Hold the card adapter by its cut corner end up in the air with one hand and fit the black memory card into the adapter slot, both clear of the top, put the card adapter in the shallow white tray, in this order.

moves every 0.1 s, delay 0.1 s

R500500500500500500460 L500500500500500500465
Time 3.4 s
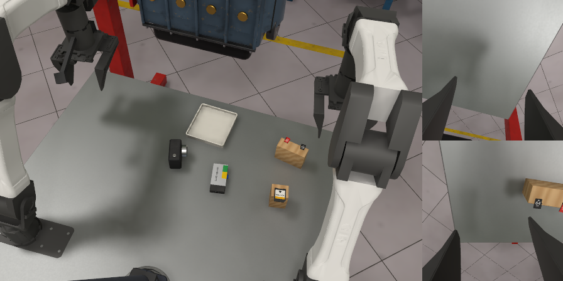C554 R566675378498600499404499527075 L424677417501600500404501527075

R499498503501501499460 L506498496502505499500
R498496507503502498460 L517496491506514497500
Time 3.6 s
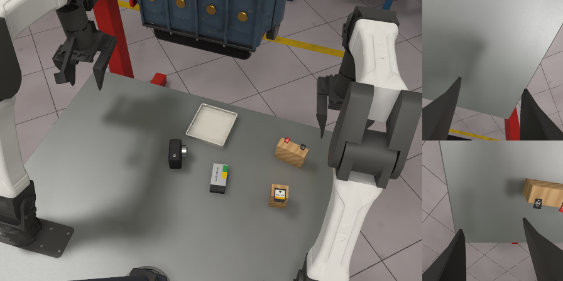C554 R566675378498600499404499527053 L424677417501600500404501527055

R496497510503503498475 L531494483510526494500
R494500512503505497500 L547491473515540492500
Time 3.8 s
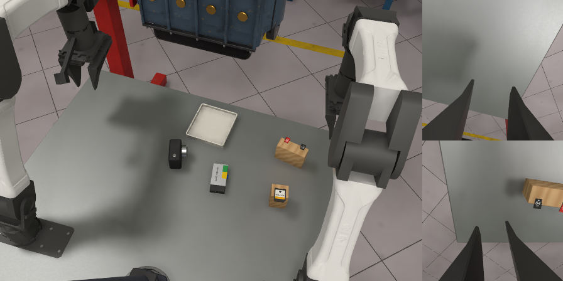C554 R565675378498600500404499528018 L425677417501600500404501530040

R492501514503505497500 L561487467520550489500
R490502515503506497500 L570486465524556488500
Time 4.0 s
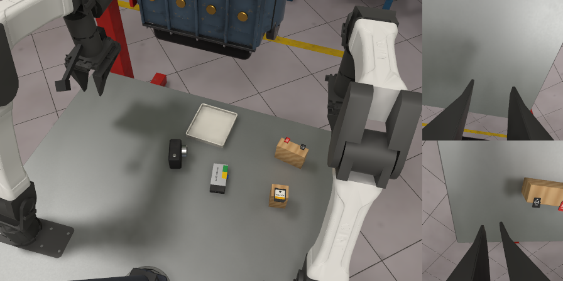C554 R565675378499600500404499529017 L431677412503600503410502544040

R490502515503506497500 L574489464526558488500
R490503516503506497500 L575492465526558489500
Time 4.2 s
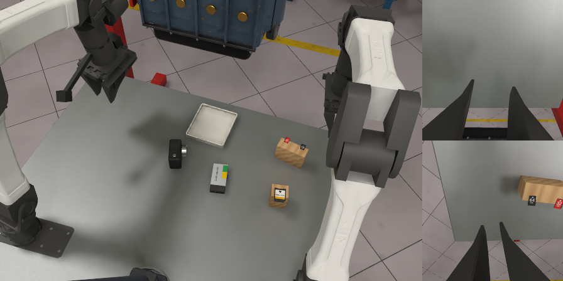C554 R563675379499600501405499531017 L440675406510599510424501565040

R491503516502507497500 L576494465527556489500
R491504516502507497500 L577494465527555489500
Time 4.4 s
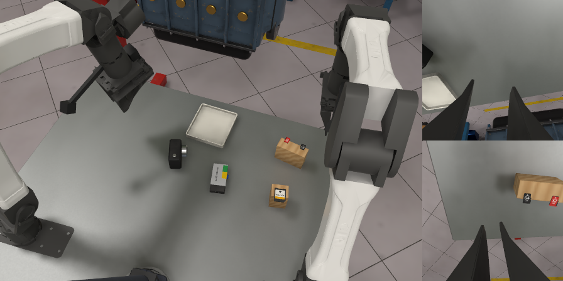C554 R562674380500600502405499532017 L449674399518597516443497582040

R491505515502507497500 L578493465528554489500
R491506515502506498500 L580492465530553488500
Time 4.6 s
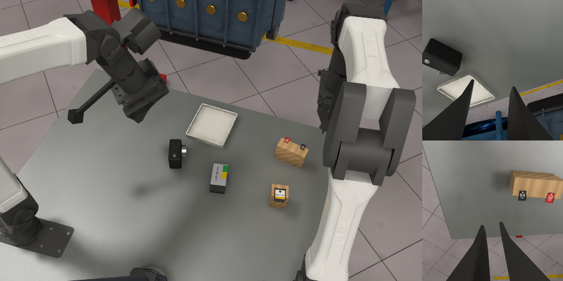C554 R560675382501600503406500535017 L459674393527594519465491593040

R490507514502506498500 L581492465531552487500
R490509513502506498500 L582491465532552486500
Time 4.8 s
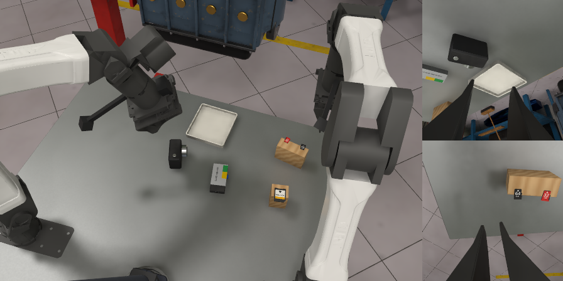C554 R559675383501600503407500537017 L469674386536591521487483598040

R490511512501506498500 L583494464532552486500
R490513509500506498500 L584498464533553486500
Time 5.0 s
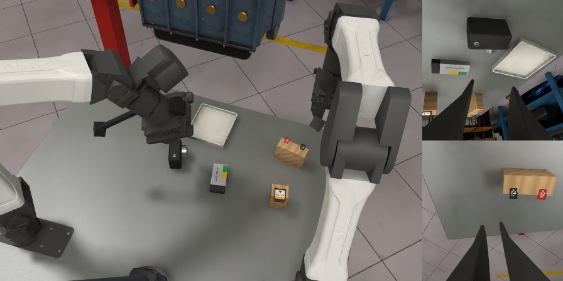C554 R558675383501600503408500538017 L476674382543588521503475597040

R490515507499507498500 L584500463533553484500
R490517507499507498500 L583502462534554483500
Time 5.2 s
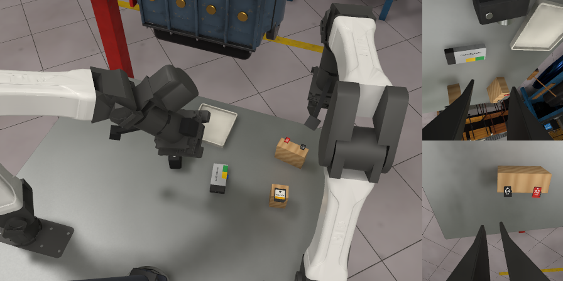C554 R556676385502600505409500540017 L489674374555581519528460587040

R490517506499507498500 L580505463534554481500
R491517506500507498500 L577505463535554480500
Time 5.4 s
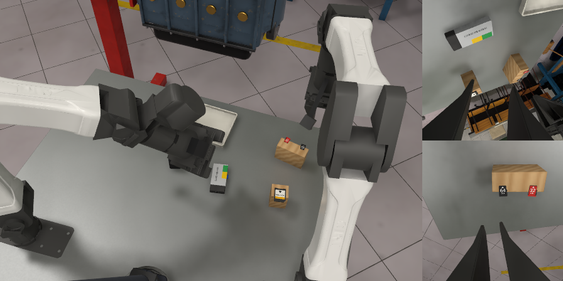C554 R555676386502600505410500543017 L498674368564575516543448574040

R492514507502507498500 L573502465536554477500
R493510508504508497500 L569499466537554473500
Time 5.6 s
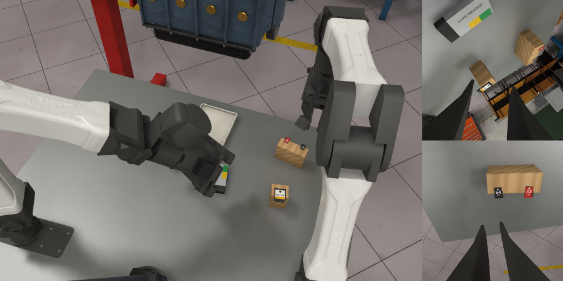C554 R554678386502600505411500545017 L506677363571570510554437556040

R495509508 L562497469536551472500
R496509507 L554497472532545473500
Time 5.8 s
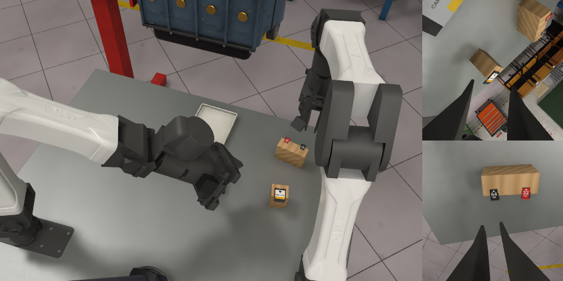C554 R553679387503600506412500547017 L514678359578563503558426534040

R497508506503504498500 L545496475526536476500
R498508504 L536495480519526481500
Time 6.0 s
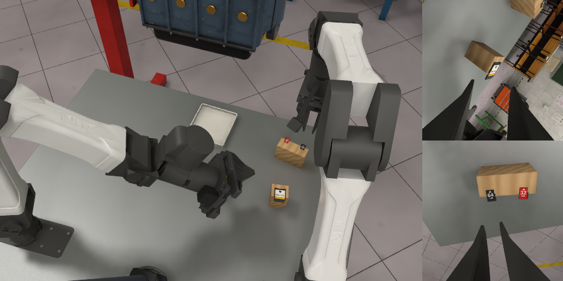C554 R552680388504600507413500549017 L520680356583556495556418514040

R498506502501502499500 L527494485
L518495489
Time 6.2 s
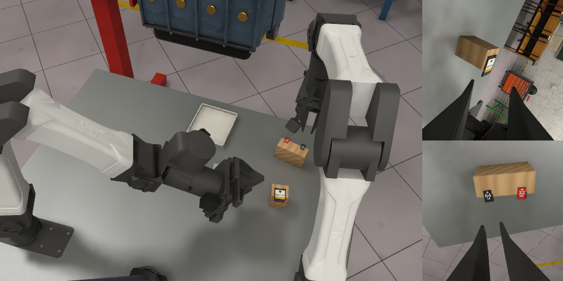C554 R552681388504600507413500550017 L525680354586550490550414501040

hold
R499502501
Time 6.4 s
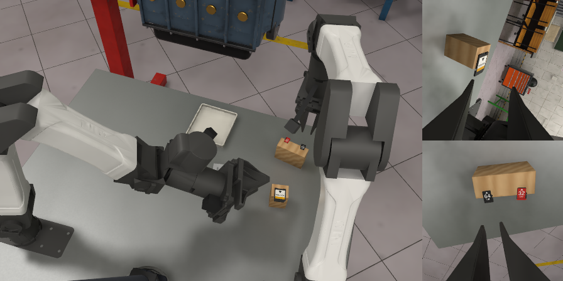C554 R552682388504600507414500550017 L527679353588546488546411496040

hold
hold
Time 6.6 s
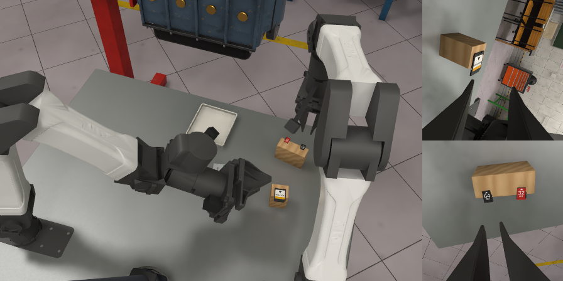C554 R552682388504600508414500550017 L528678353588545488545411495040

L502505495
R499502498502502501500 L502511494501502500500
R498503496503503502500 L503517493502501501500
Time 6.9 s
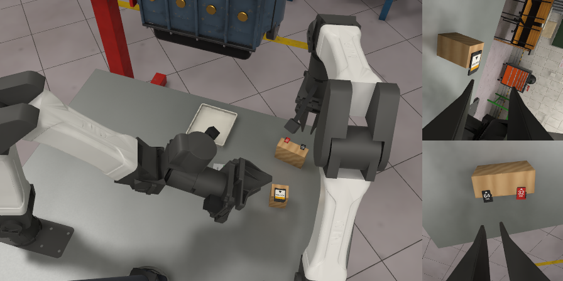C554 R552682388504600508414499550017 L528678353589545488544410494040

R497507493504504504500 L509520491503502500500
R497508492506505504500 L516520489504502499500
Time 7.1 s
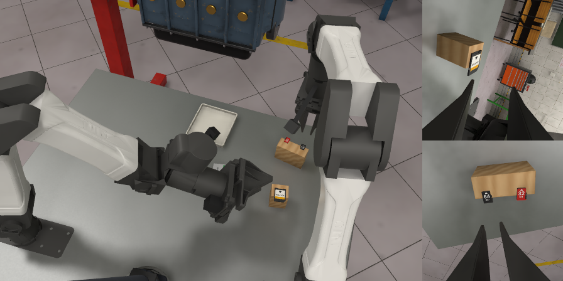C554 R552683388504600507414500551017 L528678353589544487544410494040

R496506495507505504500 L520518490504502498500
R497506499508505504500 L522513492
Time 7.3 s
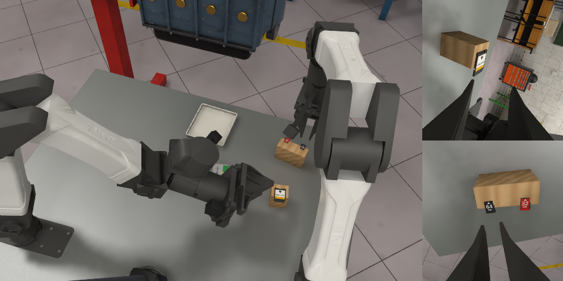C554 R552685386503600506414499552017 L529681351588545487545411493040

R499505503 L523504495
R500504505 L522495497
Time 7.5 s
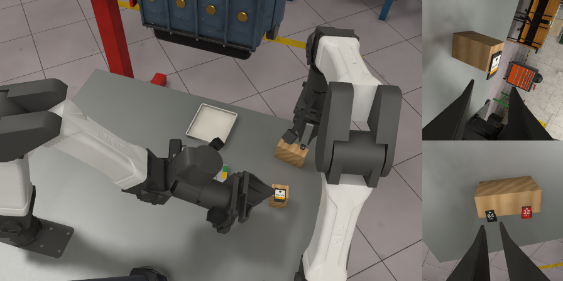C554 R551686384502600508415497553017 L530686350587548486547412492040

L518491499
hold
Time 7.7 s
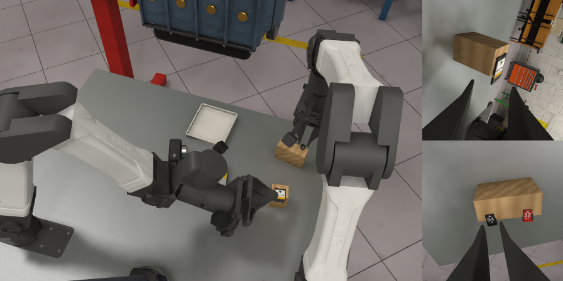C554 R551687384501600509416496554017 L532687349587548486547412491040

hold
hold
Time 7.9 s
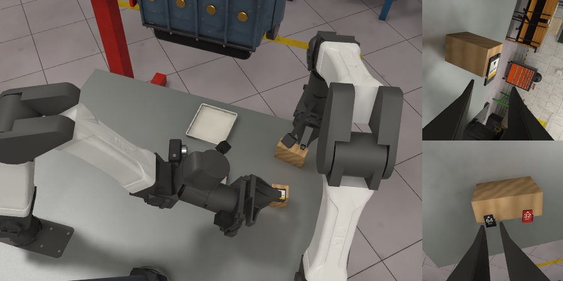C554 R551688385501599510416495554017 L533686349588546486545411491040

hold
hold
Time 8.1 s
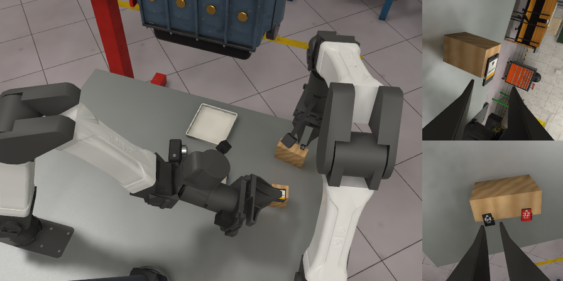C554 R551688385501599511416495554017 L534686349588545487545411491040

R501503501500502501500 L509498500501500498500
R503509501499502501500 L510499501
R503511501498502501500 L511499501
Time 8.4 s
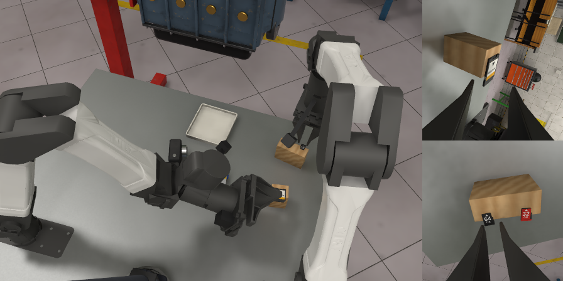C554 R551689386501599511416495554017 L534686349588545487545411491040

R503511501 L511499501
L510498500
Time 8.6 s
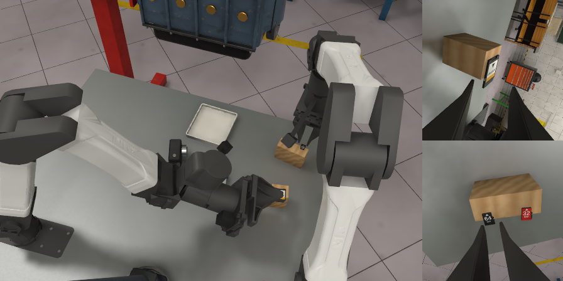C554 R552689386501599511416495554017 L534687349588546487545411491040

hold
L508497500
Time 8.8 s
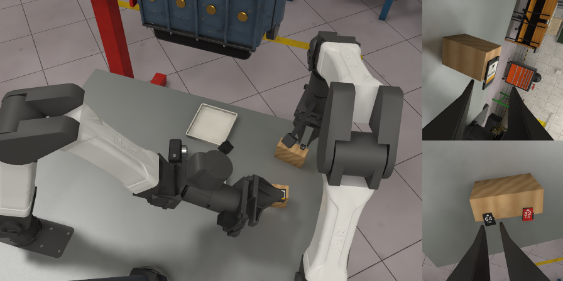C554 R552689386501599510416495554017 L535687349588546487545411491040

hold
hold
R502508500498499501500
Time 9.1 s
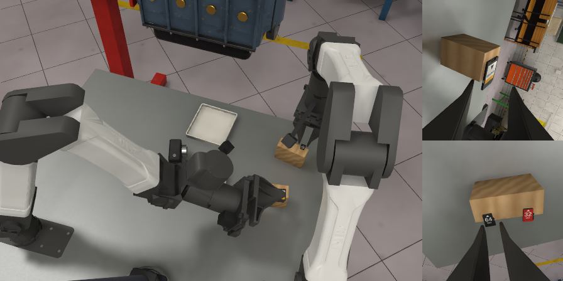C554 R552690386501599510416495554017 L535687349588545487544411491040

R502509499498498501500
hold
R502508499
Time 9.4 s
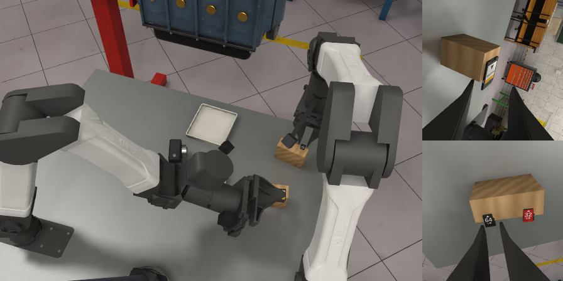C554 R552690386501600510416495554017 L535687349588545487544411491040

hold
R502506500
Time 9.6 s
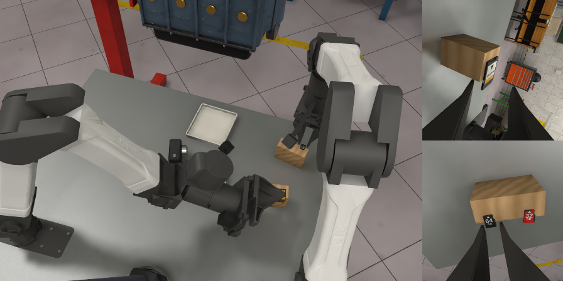C554 R552690386501600510416495554017 L535687349588545487544411491040

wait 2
R501506500499499501492 L507498500501500498460
hold
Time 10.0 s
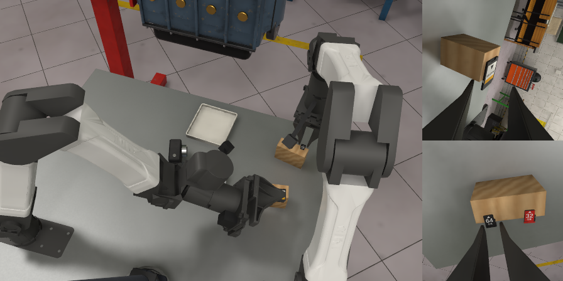C554 R552690386501600510416495553017 L535687349588545487544411491040

hold
hold
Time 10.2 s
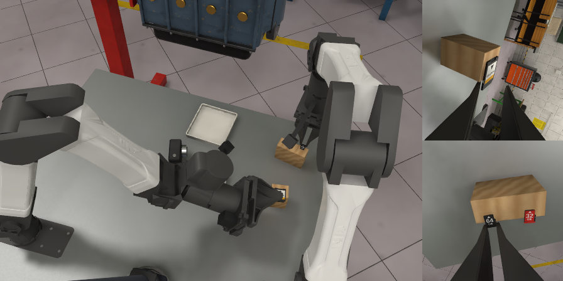C554 R552690386501600510415495553011 L535687349588545487545411491015

hold
R501506500499499501497
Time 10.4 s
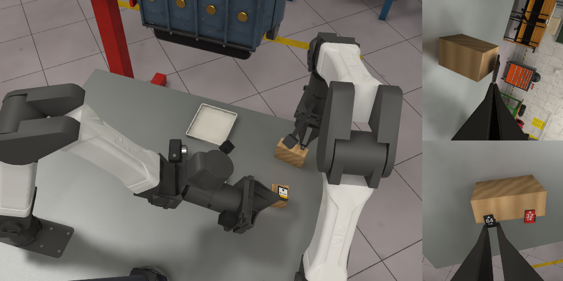C554 R552690385501600510415495553011 L535686349588545487544411491001

R501506500499499501505
hold
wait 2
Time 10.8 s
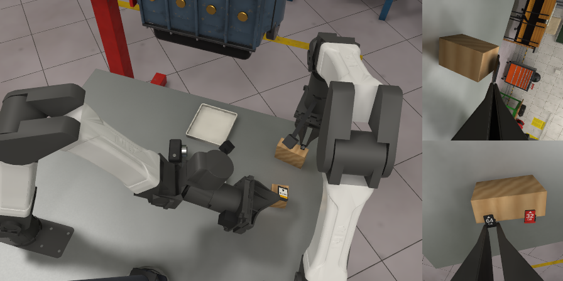C554 R552690385501600510415495553010 L535686349588545487544411491001

hold
R499488502501498500500 L508483503499500495500
R497471502503495500500 L510471506498500491500
R492457497504490500500 L511475511496499486500
R485445489505485500500 L512481516495499482500
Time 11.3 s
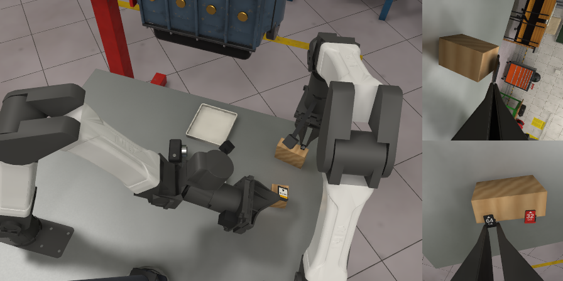C554 R552690385501600509415496552010 L535686350588545487544411491001

R478446474504478501500 L513480522494499475500
R469453459503471501500 L512484526494499471500
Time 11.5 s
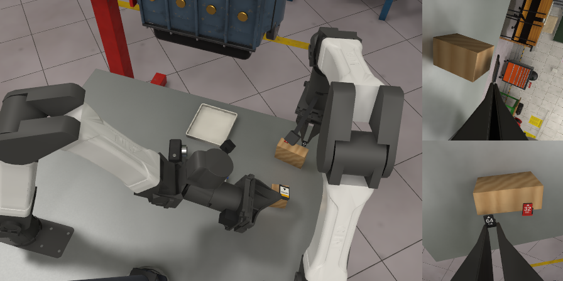C554 R552685386501599511413495550010 L536684350590541486540409493001

R468466453502469501500 L506494523494501473500
R471482453501469501500 L502496518495502475500
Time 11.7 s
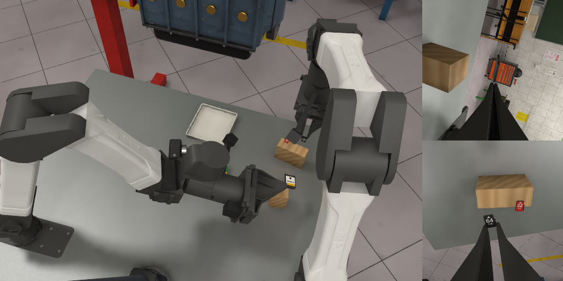C554 R549678383500599514409494541010 L539680355595530487529405495001

R478495461499474500500 L501490511496502477500
R486502474500480500500 L501482506498502479500
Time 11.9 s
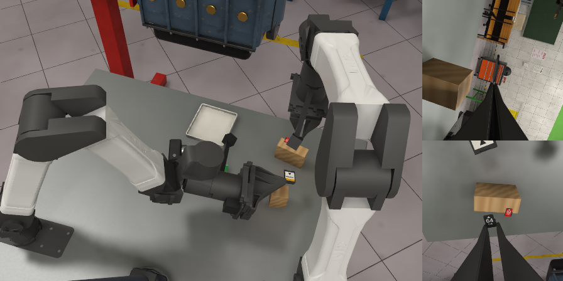C554 R544673377498599516404493529010 L539683358597522488522403498001

R491502486501486500500 L501482503
hold
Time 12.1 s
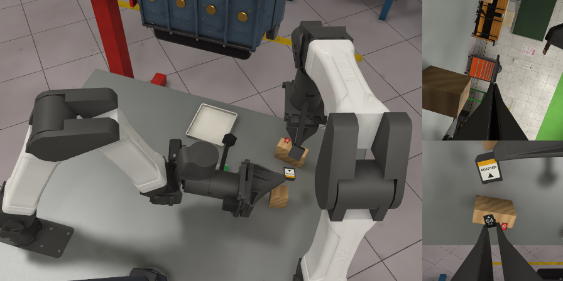C554 R542674372497599514402494519010 L539682360598514487514401499001

hold
hold
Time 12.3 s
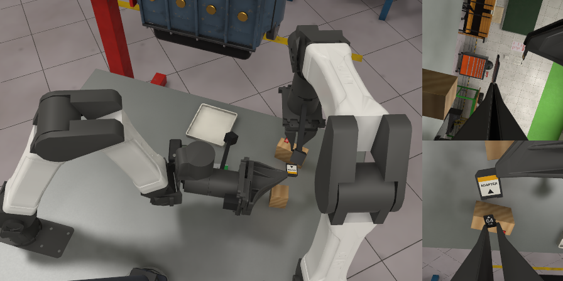C554 R541674371497599513401495515010 L540679360599507486507400499001

L497505500499501499500
hold
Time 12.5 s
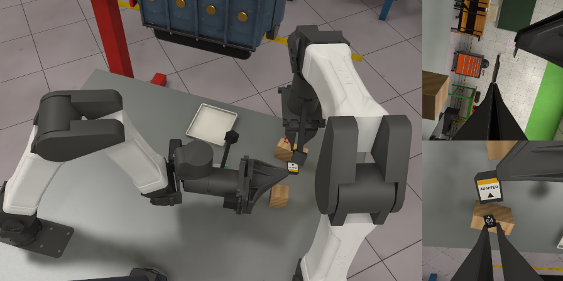C554 R541674371497599514401495514010 L540677360599504486504400498001

R496498499 L497508501
R494498499502499501500 L497503505499498499500
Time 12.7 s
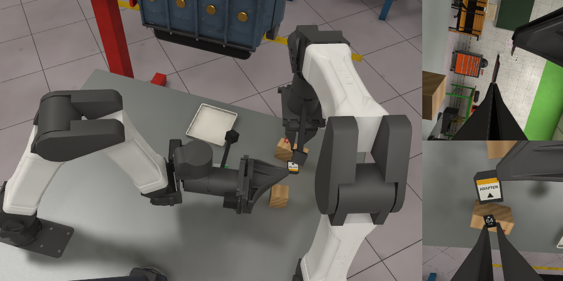C554 R541674371497599514401495513010 L540677360599504486503400498001

R492498499501501501500 L497499508500496498500
R490498499 L497497510500495498500
R490498500 L497497510500494497500
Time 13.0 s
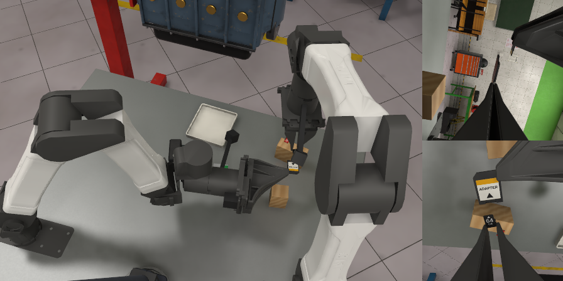C554 R541674371497599514401495513010 L540676360599503486503400498001

R491498500
hold
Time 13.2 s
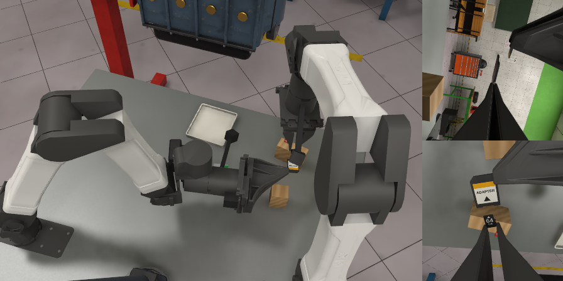C554 R540674371496599514401495513010 L540676360599503487503400498001

hold
R496498500501501501500
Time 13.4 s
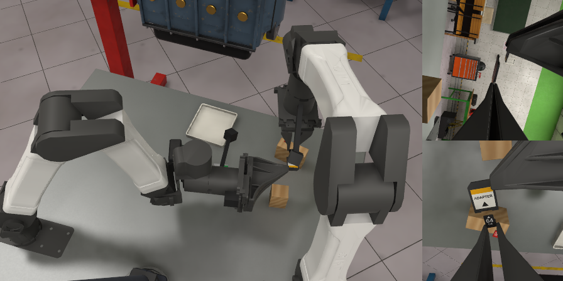C554 R539674371496599514401494513010 L540675361599502489502400498001

L498502504
R497498500
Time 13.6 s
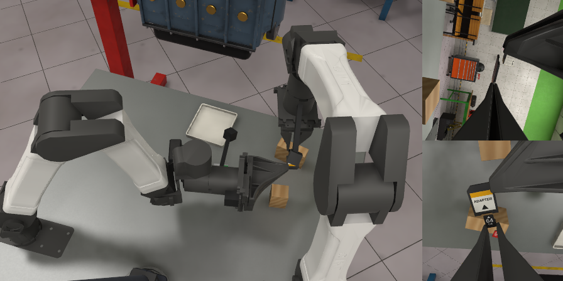C554 R539674371496599514401494514010 L540675362599501490501400498001

hold
hold
R500498501501501499500 L498501503
R503499501501501498500 L499499503
hold
L500499503
R502498501
hold
hold
R502499501501498498500
R502499501501496499500
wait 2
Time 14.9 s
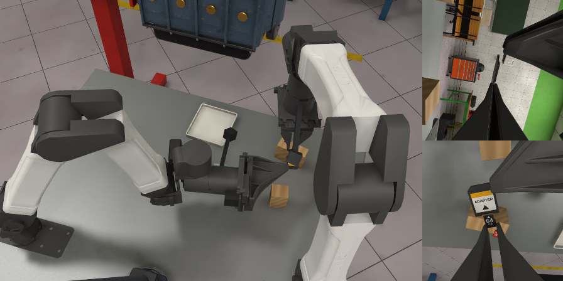C554 R539674371497599514401495514010 L540675362599501490501400498001

hold
hold
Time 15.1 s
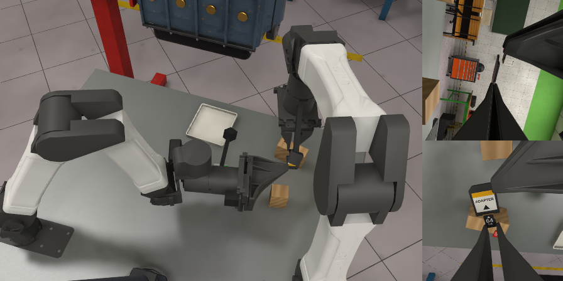C554 R539674371497599514401495513010 L540675362599501490501400498001

hold
L500495502500499498500
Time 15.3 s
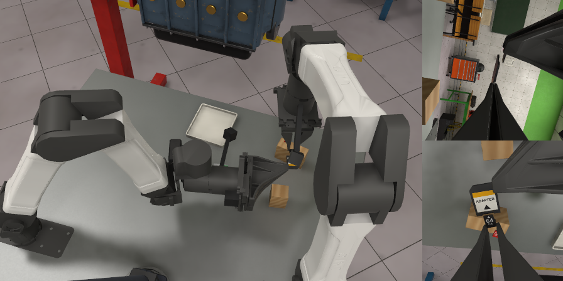C554 R540674371497599514401495512010 L540675362599501490501400498001

L500491501501499496500
L500489501
L500488501501499495500
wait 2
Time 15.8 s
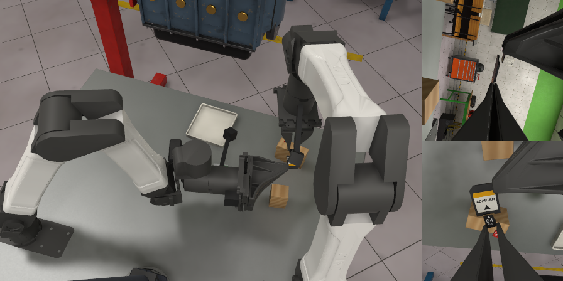C554 R540674371497599514401495512010 L540675361599501490501400498001

hold
hold
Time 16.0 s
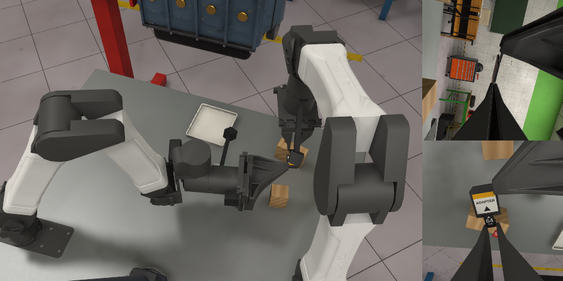C554 R540674371497599514401495512010 L540674361599500490500400498001

hold
R501499498499499499500 L500490506501497496500
R500500495498499500500 L499488510501495496500
R500500491496500500500 L499485514501494495500
R500500488495500501500 L498483517502492494500
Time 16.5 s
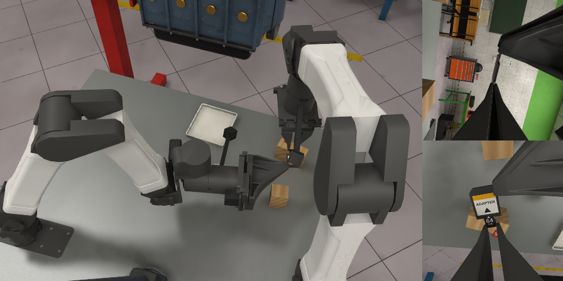C554 R540674371497599514401495512010 L540674362600500491499400498001

R499500482492500501500 L497485523501489495500
R498500475489499501500 L495487530501486496500
R497500469486499501500 L492490537501483497500
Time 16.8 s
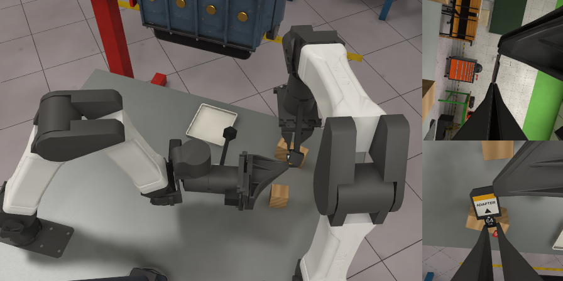C554 R540674371497599513401495512010 L540674362600500491499400498001

R497500464484499501500 L491492542500481498500
R498500464 L491493541500482498500
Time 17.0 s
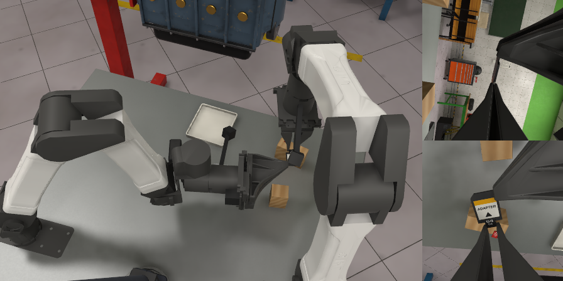C554 R539674370496599512401495512010 L540674363600500494500400498001

L491493540
L491493539500483498500
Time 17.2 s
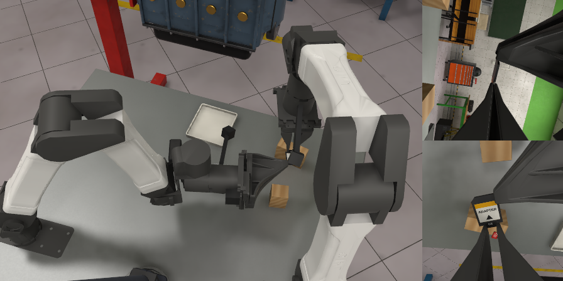C554 R539674370496599512401494512010 L540674364600500495500400498001

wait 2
R499500483492500500500 L495495519500492498500
R499500498499500500510 L499497503500498499500
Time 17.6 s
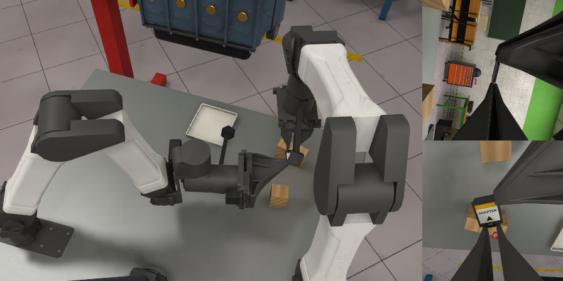C554 R539674370496599512401494512010 L539674364600500495500400498001

R499500501500500500506 L500498499500500499500
R501500501 L500498499
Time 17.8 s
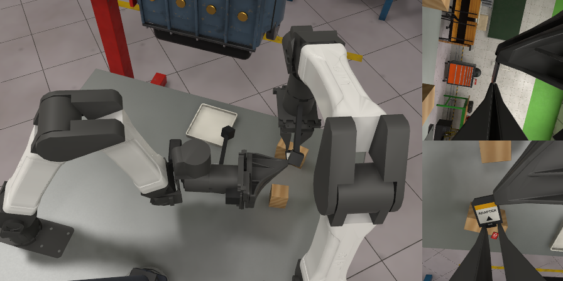C554 R539674370495599512401494512020 L539674364600500495499400498001

L501498495500503499500
L501498491500505499500
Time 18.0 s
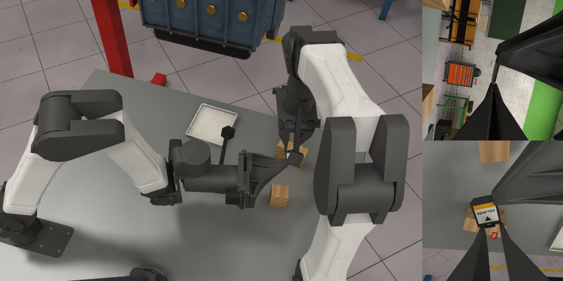C554 R539674370495599513401494512016 L540674364600499494499400498001

L501498491500506499500
hold
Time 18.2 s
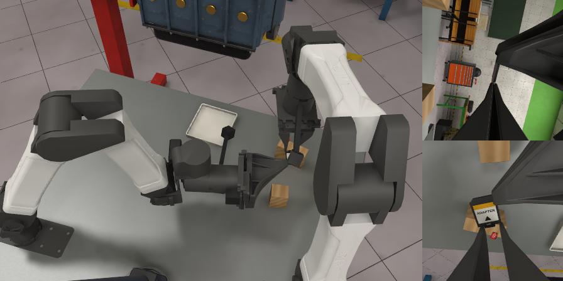C554 R539674370495599513401494512016 L540674363600499493499400498001

L501498494
hold
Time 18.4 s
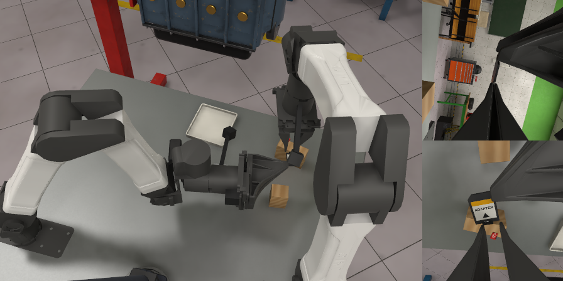C554 R539674370495599513401494512016 L540674362600499491499400498001

hold
L500498498
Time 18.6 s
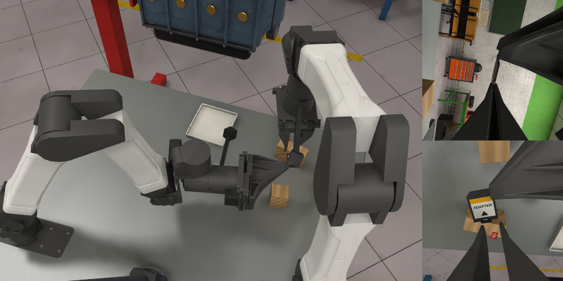C554 R539674370495599513401494512016 L540674362599499490499400498001

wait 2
R504500500500502498500 L500498502500499499500
R506500500500504496500 L499497504500497499500
hold
L500497504
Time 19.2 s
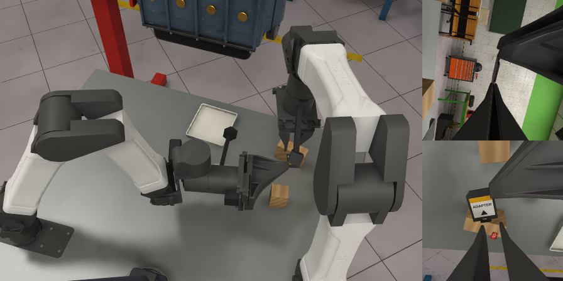C554 R539674370495599513401494512016 L540674361599499490499400498001

R504500500 L500497504500498499500
L500497503
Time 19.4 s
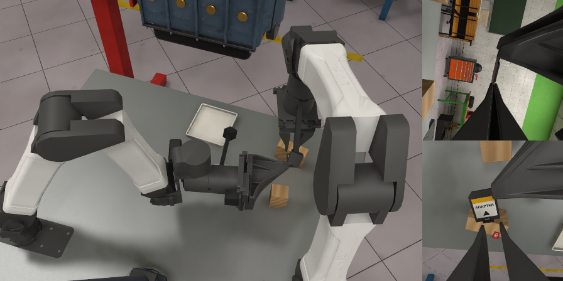C554 R539674370497599513401495513016 L540674362600499491499400498001

hold
hold
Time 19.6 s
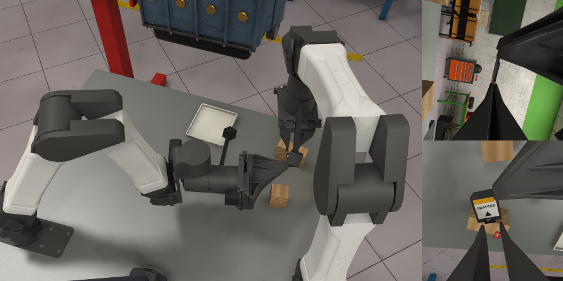C554 R540674370498599513401496514016 L540674362600499491499400498001

R502500500500501499484
hold
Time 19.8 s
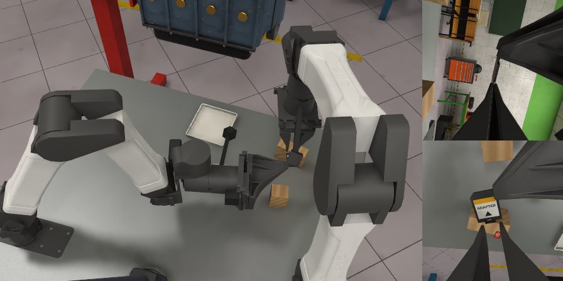C554 R540674370498599513401496514016 L540674362600499491499400498001

hold
hold
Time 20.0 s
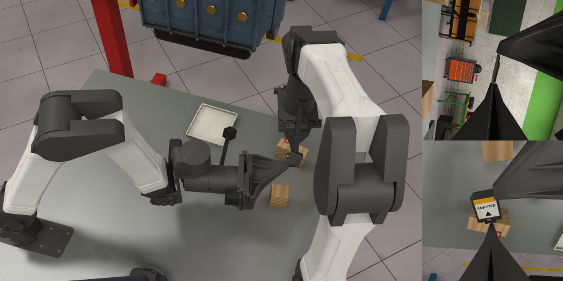C554 R540674370498599513401496514000 L540674362600499491499400498001

R500500500 L500497503
R497500499500500501500 L500497505500498499500
R495500496499499502500 L499496508500496499500
R495501492497499503500 L498496512500494499500
R495500482492499503500 L497495521500491499500
R495500468486499503500 L494494534500486498500
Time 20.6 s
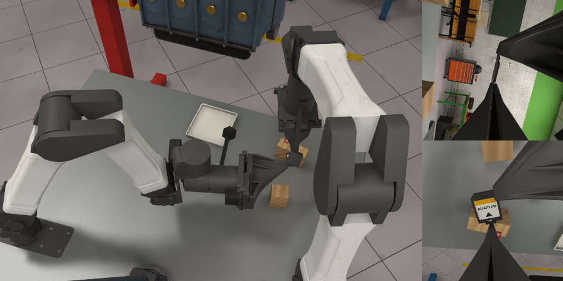C554 R539674370497599513401496514000 L540674363600499492499400498001

R494499454480499504500 L490493547500480498500
R493497441473499504500 L485492561500475497500
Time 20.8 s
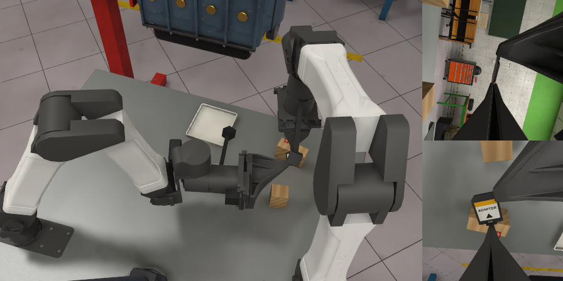C554 R539674370497599512401495514000 L540674363600500493499400498001

R493496435471499504500 L483491567500472497500
R493496436471499504500 L483491567
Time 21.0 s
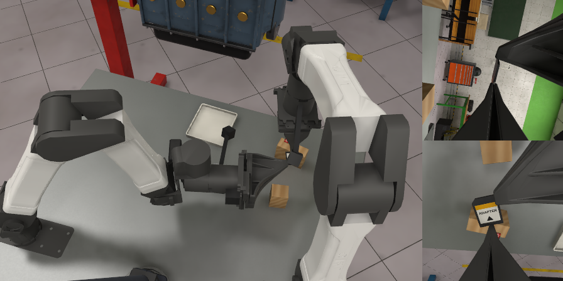C554 R539674369497599511401495513000 L540674364600500495500400498001

R493495436
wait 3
R496498468486500502500 L492494527500489498500
R499499494497500501500 L499496495500503499500
R500499500500500500500 L501498488500506499500
R501499500 L501499488
R501499500500500500500
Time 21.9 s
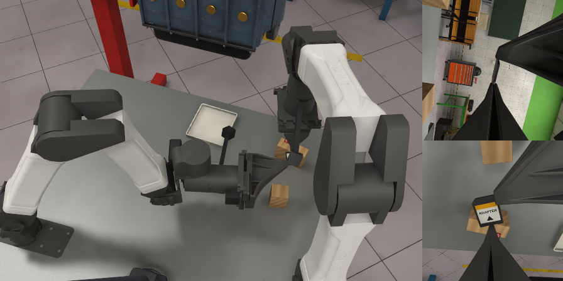C554 R539674369497599511401495514000 L540674363600499493499400498001

R500499501500500500536 L500499492500504500500
hold
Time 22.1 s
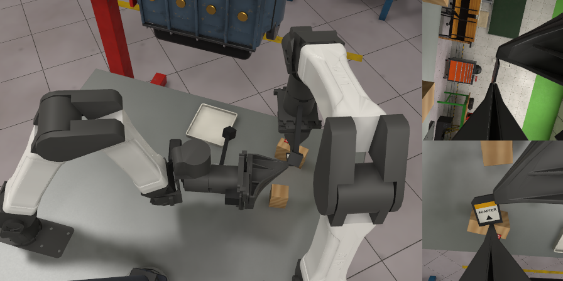C554 R539674369497599511401495514000 L540674362600499491499400498001

hold
hold
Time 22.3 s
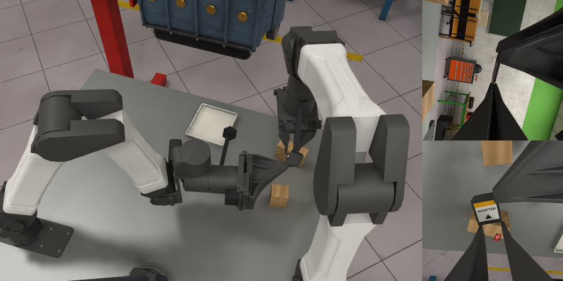C554 R539674369497599512401495514031 L540674362600499491499400498001

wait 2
R497499500500499500500 L498499504499499500500
R495499500500498500500 L497499510498498500500
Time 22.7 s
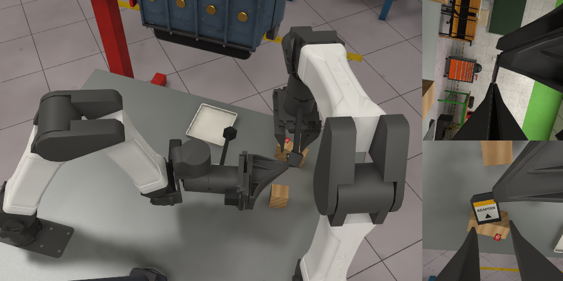C554 R539674369497599512401495514036 L540674362600499490499400498001

L497499513497497500500
R495499500 L496499515
R495499500500498500500 L497498514
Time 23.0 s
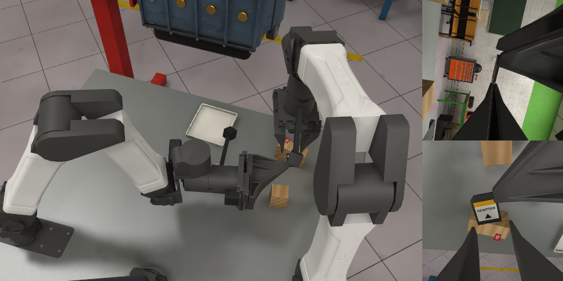C554 R539674369497599512401495513036 L540674362600499491499400498001

hold
hold
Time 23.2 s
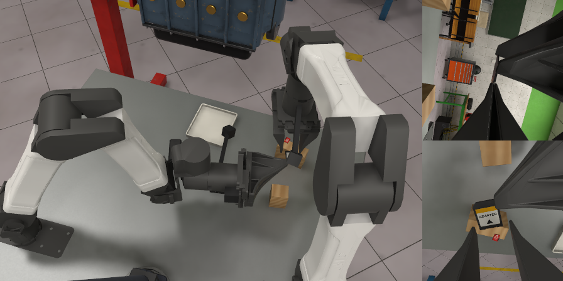C554 R539674369497599512401495513036 L539674364600499492499400499001

hold
hold
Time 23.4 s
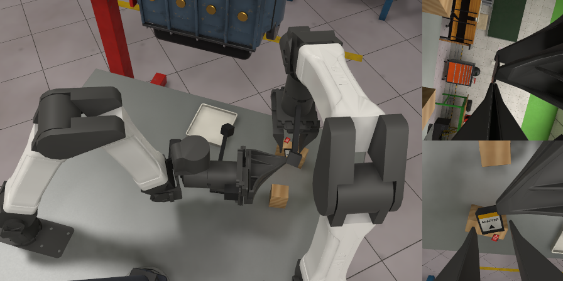C554 R538674369497599512401495512036 L539674366600499493499400500001

R498499500500499500486
hold
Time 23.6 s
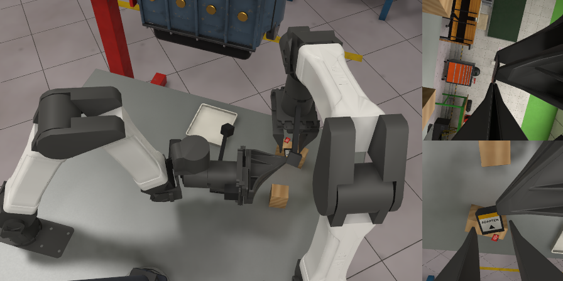C554 R538674369497599512401495512036 L539674366600499493499400500001

hold
R498499500500499500496
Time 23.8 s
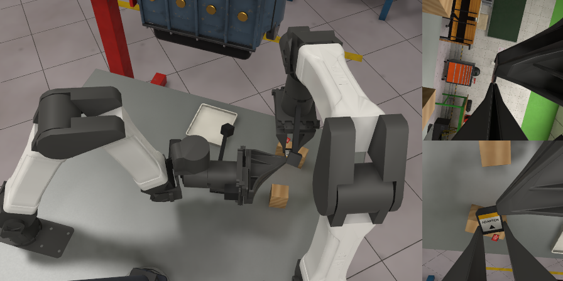C554 R538674369497599512401495512023 L539674366600499493499400500001

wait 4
L499497501499500499515
hold
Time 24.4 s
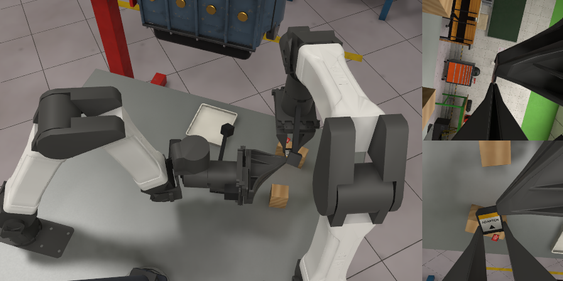C554 R538674369497599512401495512023 L539674366600499493499400500001

hold
hold
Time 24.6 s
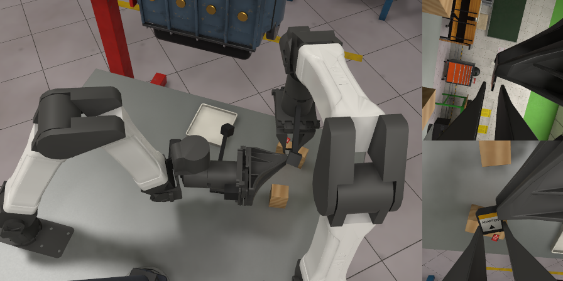C554 R538674369497599512401495512023 L539674366600499493499400500016

L492495501500500499500
L479490501501500498500
L468487489501503497500
L461483469501508496500
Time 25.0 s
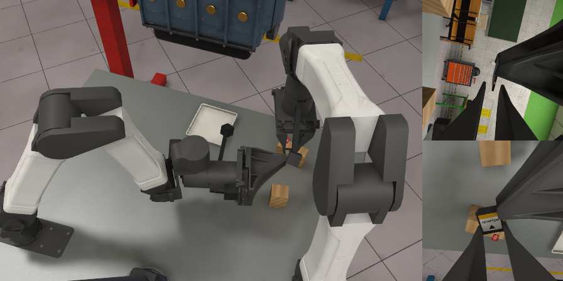C554 R538674369497599512401495512023 L539675366600500493500400500016

R494500505500502500500 L464475447501514494500
R486501513500508499500 L472470429502518493500
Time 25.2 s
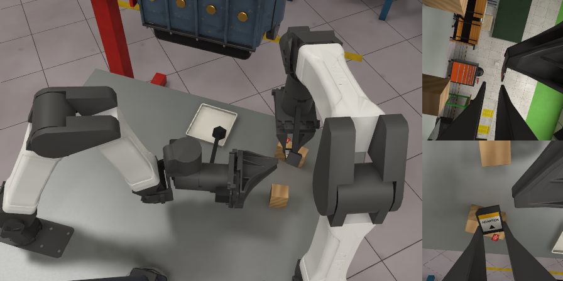C554 R538674369497599512401495512023 L533677364600503493503400501016

R475503526499517499500 L479470415501522493500
R462504540499527499500 L482472409501524494500
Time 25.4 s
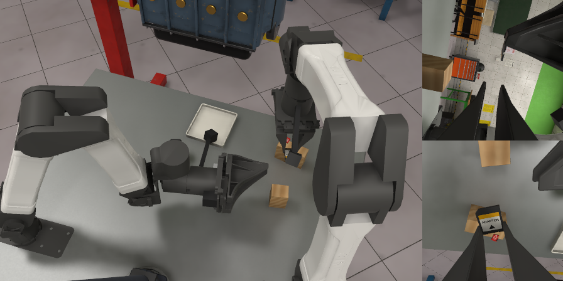C554 R538674369497599512401495513023 L529675358599502488502400501016

R452506551499535499500 L484478415501522496500
R446506555499542499500 L485486427501519498500
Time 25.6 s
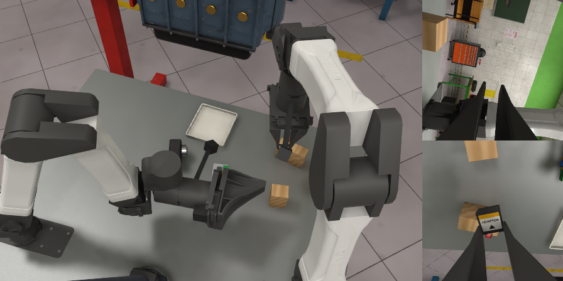C554 R534674373497599512402495519023 L526672346597500477500400500016

R442506556499546499500 L487492441500515500500
R440507555499548499500 L490496456500511501500
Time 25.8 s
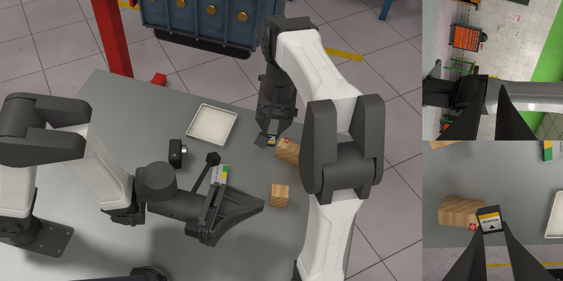C554 R527675381499599512405495531023 L525670335595499468499400500016

R441510554498549499500 L492498471500508501500
R443514552497549500500
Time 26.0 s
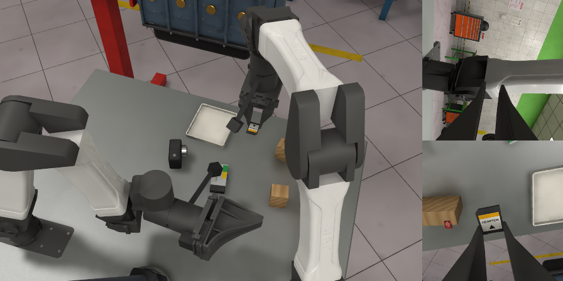C554 R521675387500599513410494543023 L524669329593499463499400500016

R449526547497546500500 L496499491
R457542539496541500500 L496500495
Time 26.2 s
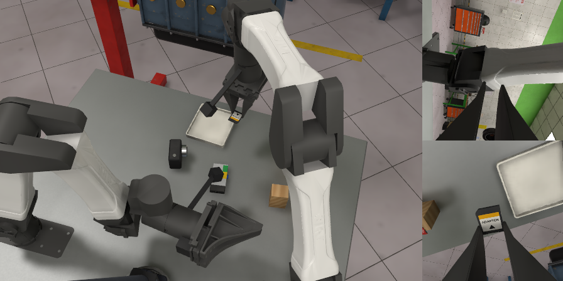C554 R511676398501599515422491562023 L523669324591499459499400500016

R470558524494534498500
R484566511493524497500
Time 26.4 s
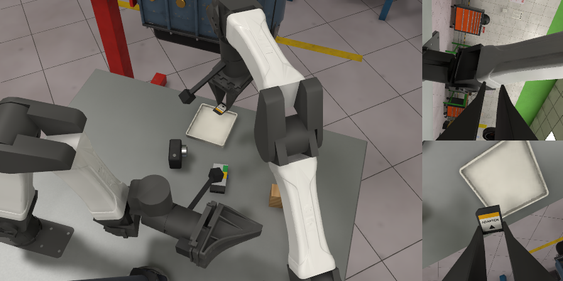C554 R503679406502599516434489575023 L523669324591499459499400500016

R493560505495516497500
R498549503
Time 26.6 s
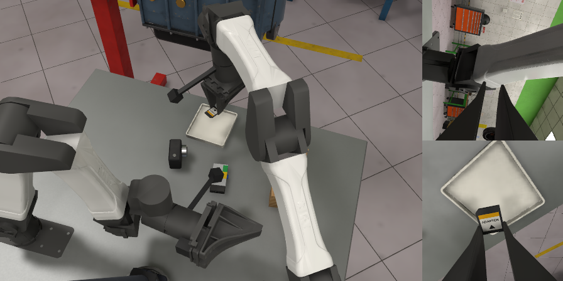C554 R500687407504599510444494583023 L523669324591499459499400500016

R500538502
hold
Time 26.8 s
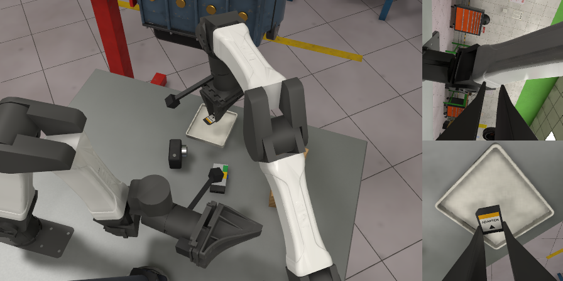C554 R500693407506600507449497586023 L523669324591499459499400500016

hold
R499510505502502499500
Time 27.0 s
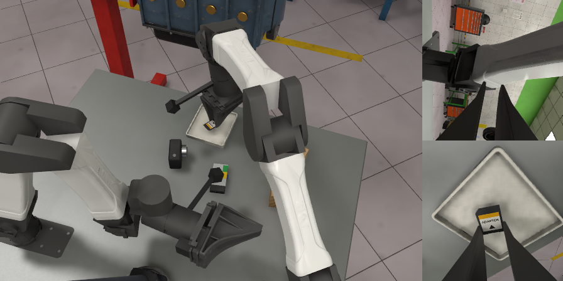C554 R500697407506600506450497587023 L523669324591499459499400500016

hold
hold
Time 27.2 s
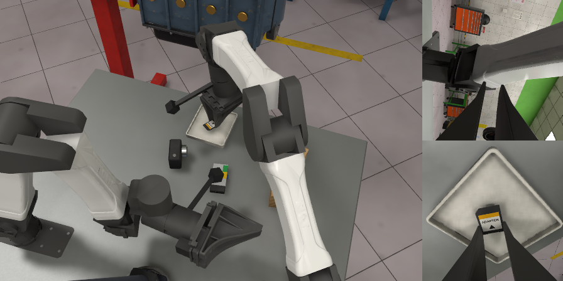C554 R500698408506600508451496587023 L523669324591499459499400500016

hold
R501508500500500499500
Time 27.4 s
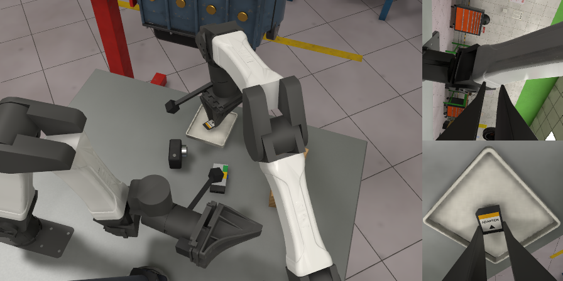C554 R499698408506599509451495587023 L523669324591499459499400500016

R501508499500500500500
R501510499
R500510499
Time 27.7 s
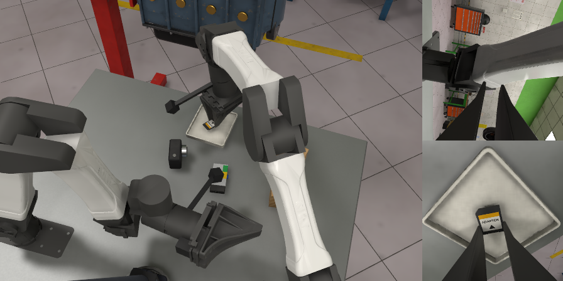C554 R499698408506599509451495587023 L523669324591499459499400500016

hold
R499505501
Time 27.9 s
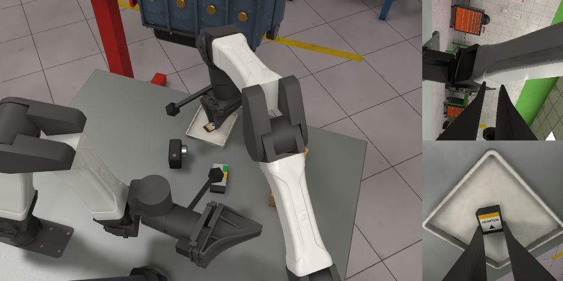C554 R500700407506600508451496587023 L523669324591499459499400500016

hold
hold
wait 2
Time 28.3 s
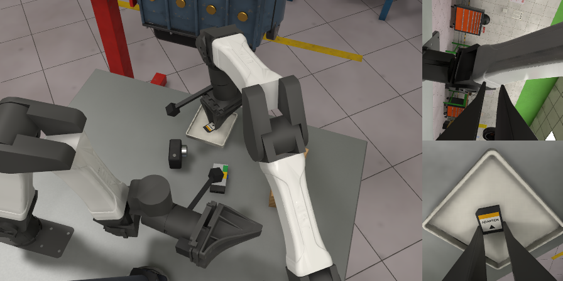C554 R500700407506600508451496587023 L523669324591499459499400500016

hold
R499504501501500500513
R499502501
R499496502500500500500
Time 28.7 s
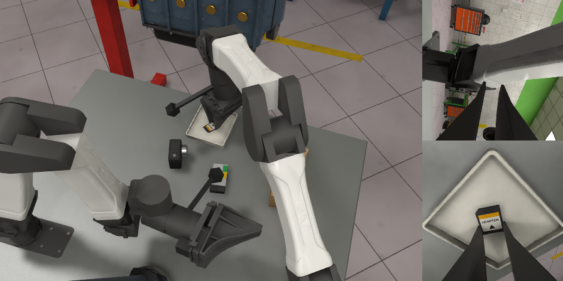C554 R500700407506600508451496587030 L523669324591499459499400500016

R500485501
R500460499501500501500
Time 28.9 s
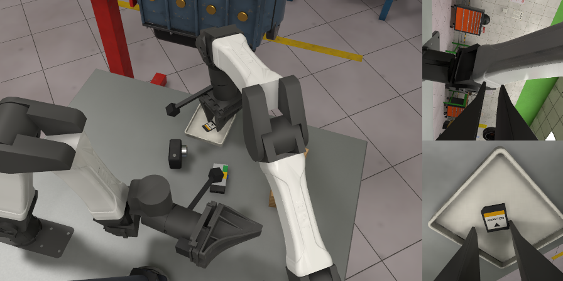C554 R500700407506600508451496587036 L523669324591499459499400500016

R501436494503500501500
R506434483501500500500
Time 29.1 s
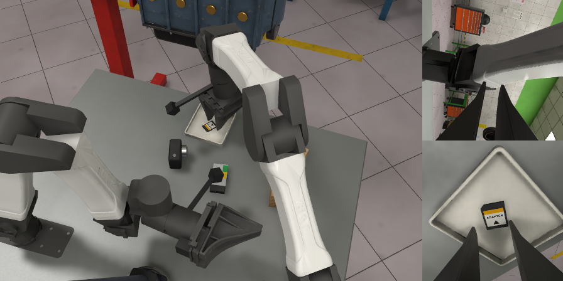C554 R500698408506599508451495587036 L523669324591499459499400500016

R512443472498499499500
R513456469
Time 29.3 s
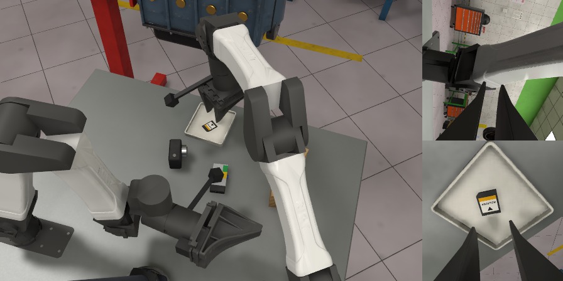C554 R499690409505599511451493587036 L523669324591499459499400500016

hold
hold
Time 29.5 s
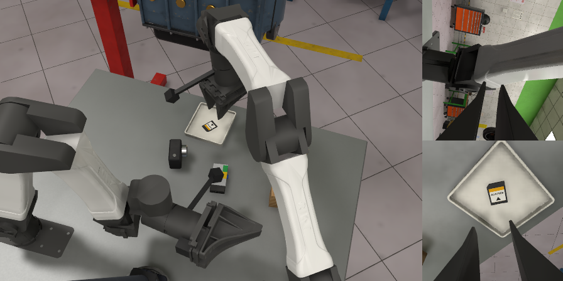C554 R501686406505599510451494587036 L523669324591499459499400500016

hold
hold
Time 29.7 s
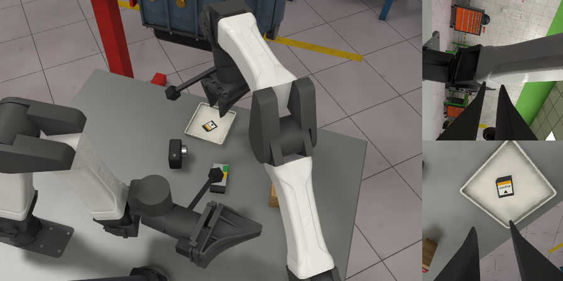C554 R502680403505599510451494587036 L523669324591499459499400500016

hold
hold
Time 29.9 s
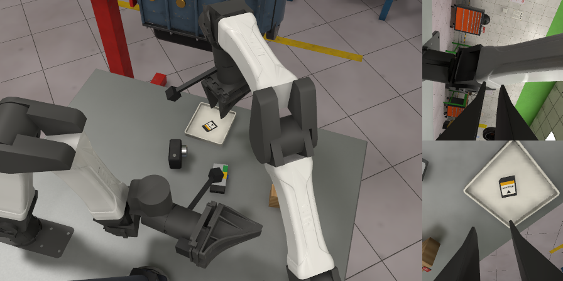C554 R502680402506599509451495587036 L523669324591499459499400500016

hold
hold
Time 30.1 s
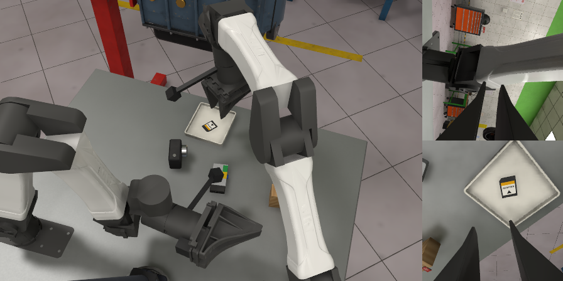C554 R502680402506599509451495587036 L523669324591499459499400500016

hold
hold
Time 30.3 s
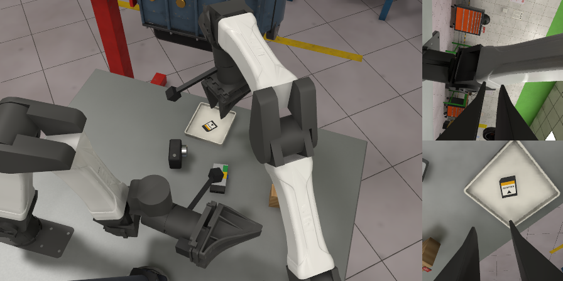C554 R502680402506599509451495587036 L523669324591499459499400500016

hold
hold
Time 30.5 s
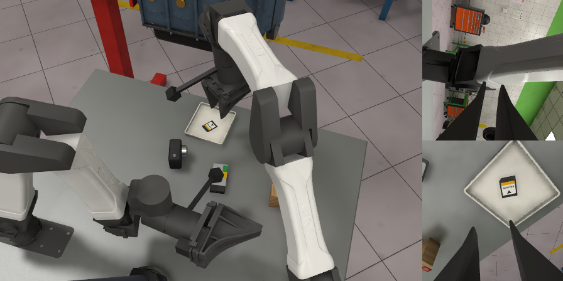C554 R502680402506599509451495587036 L523669324591499459499400500016

hold
hold
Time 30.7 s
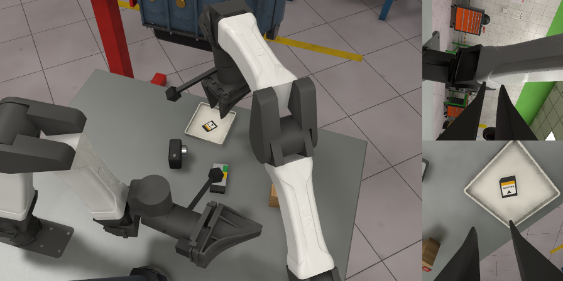C554 R502680402506599509451495587036 L523669324591499459499400500016

done
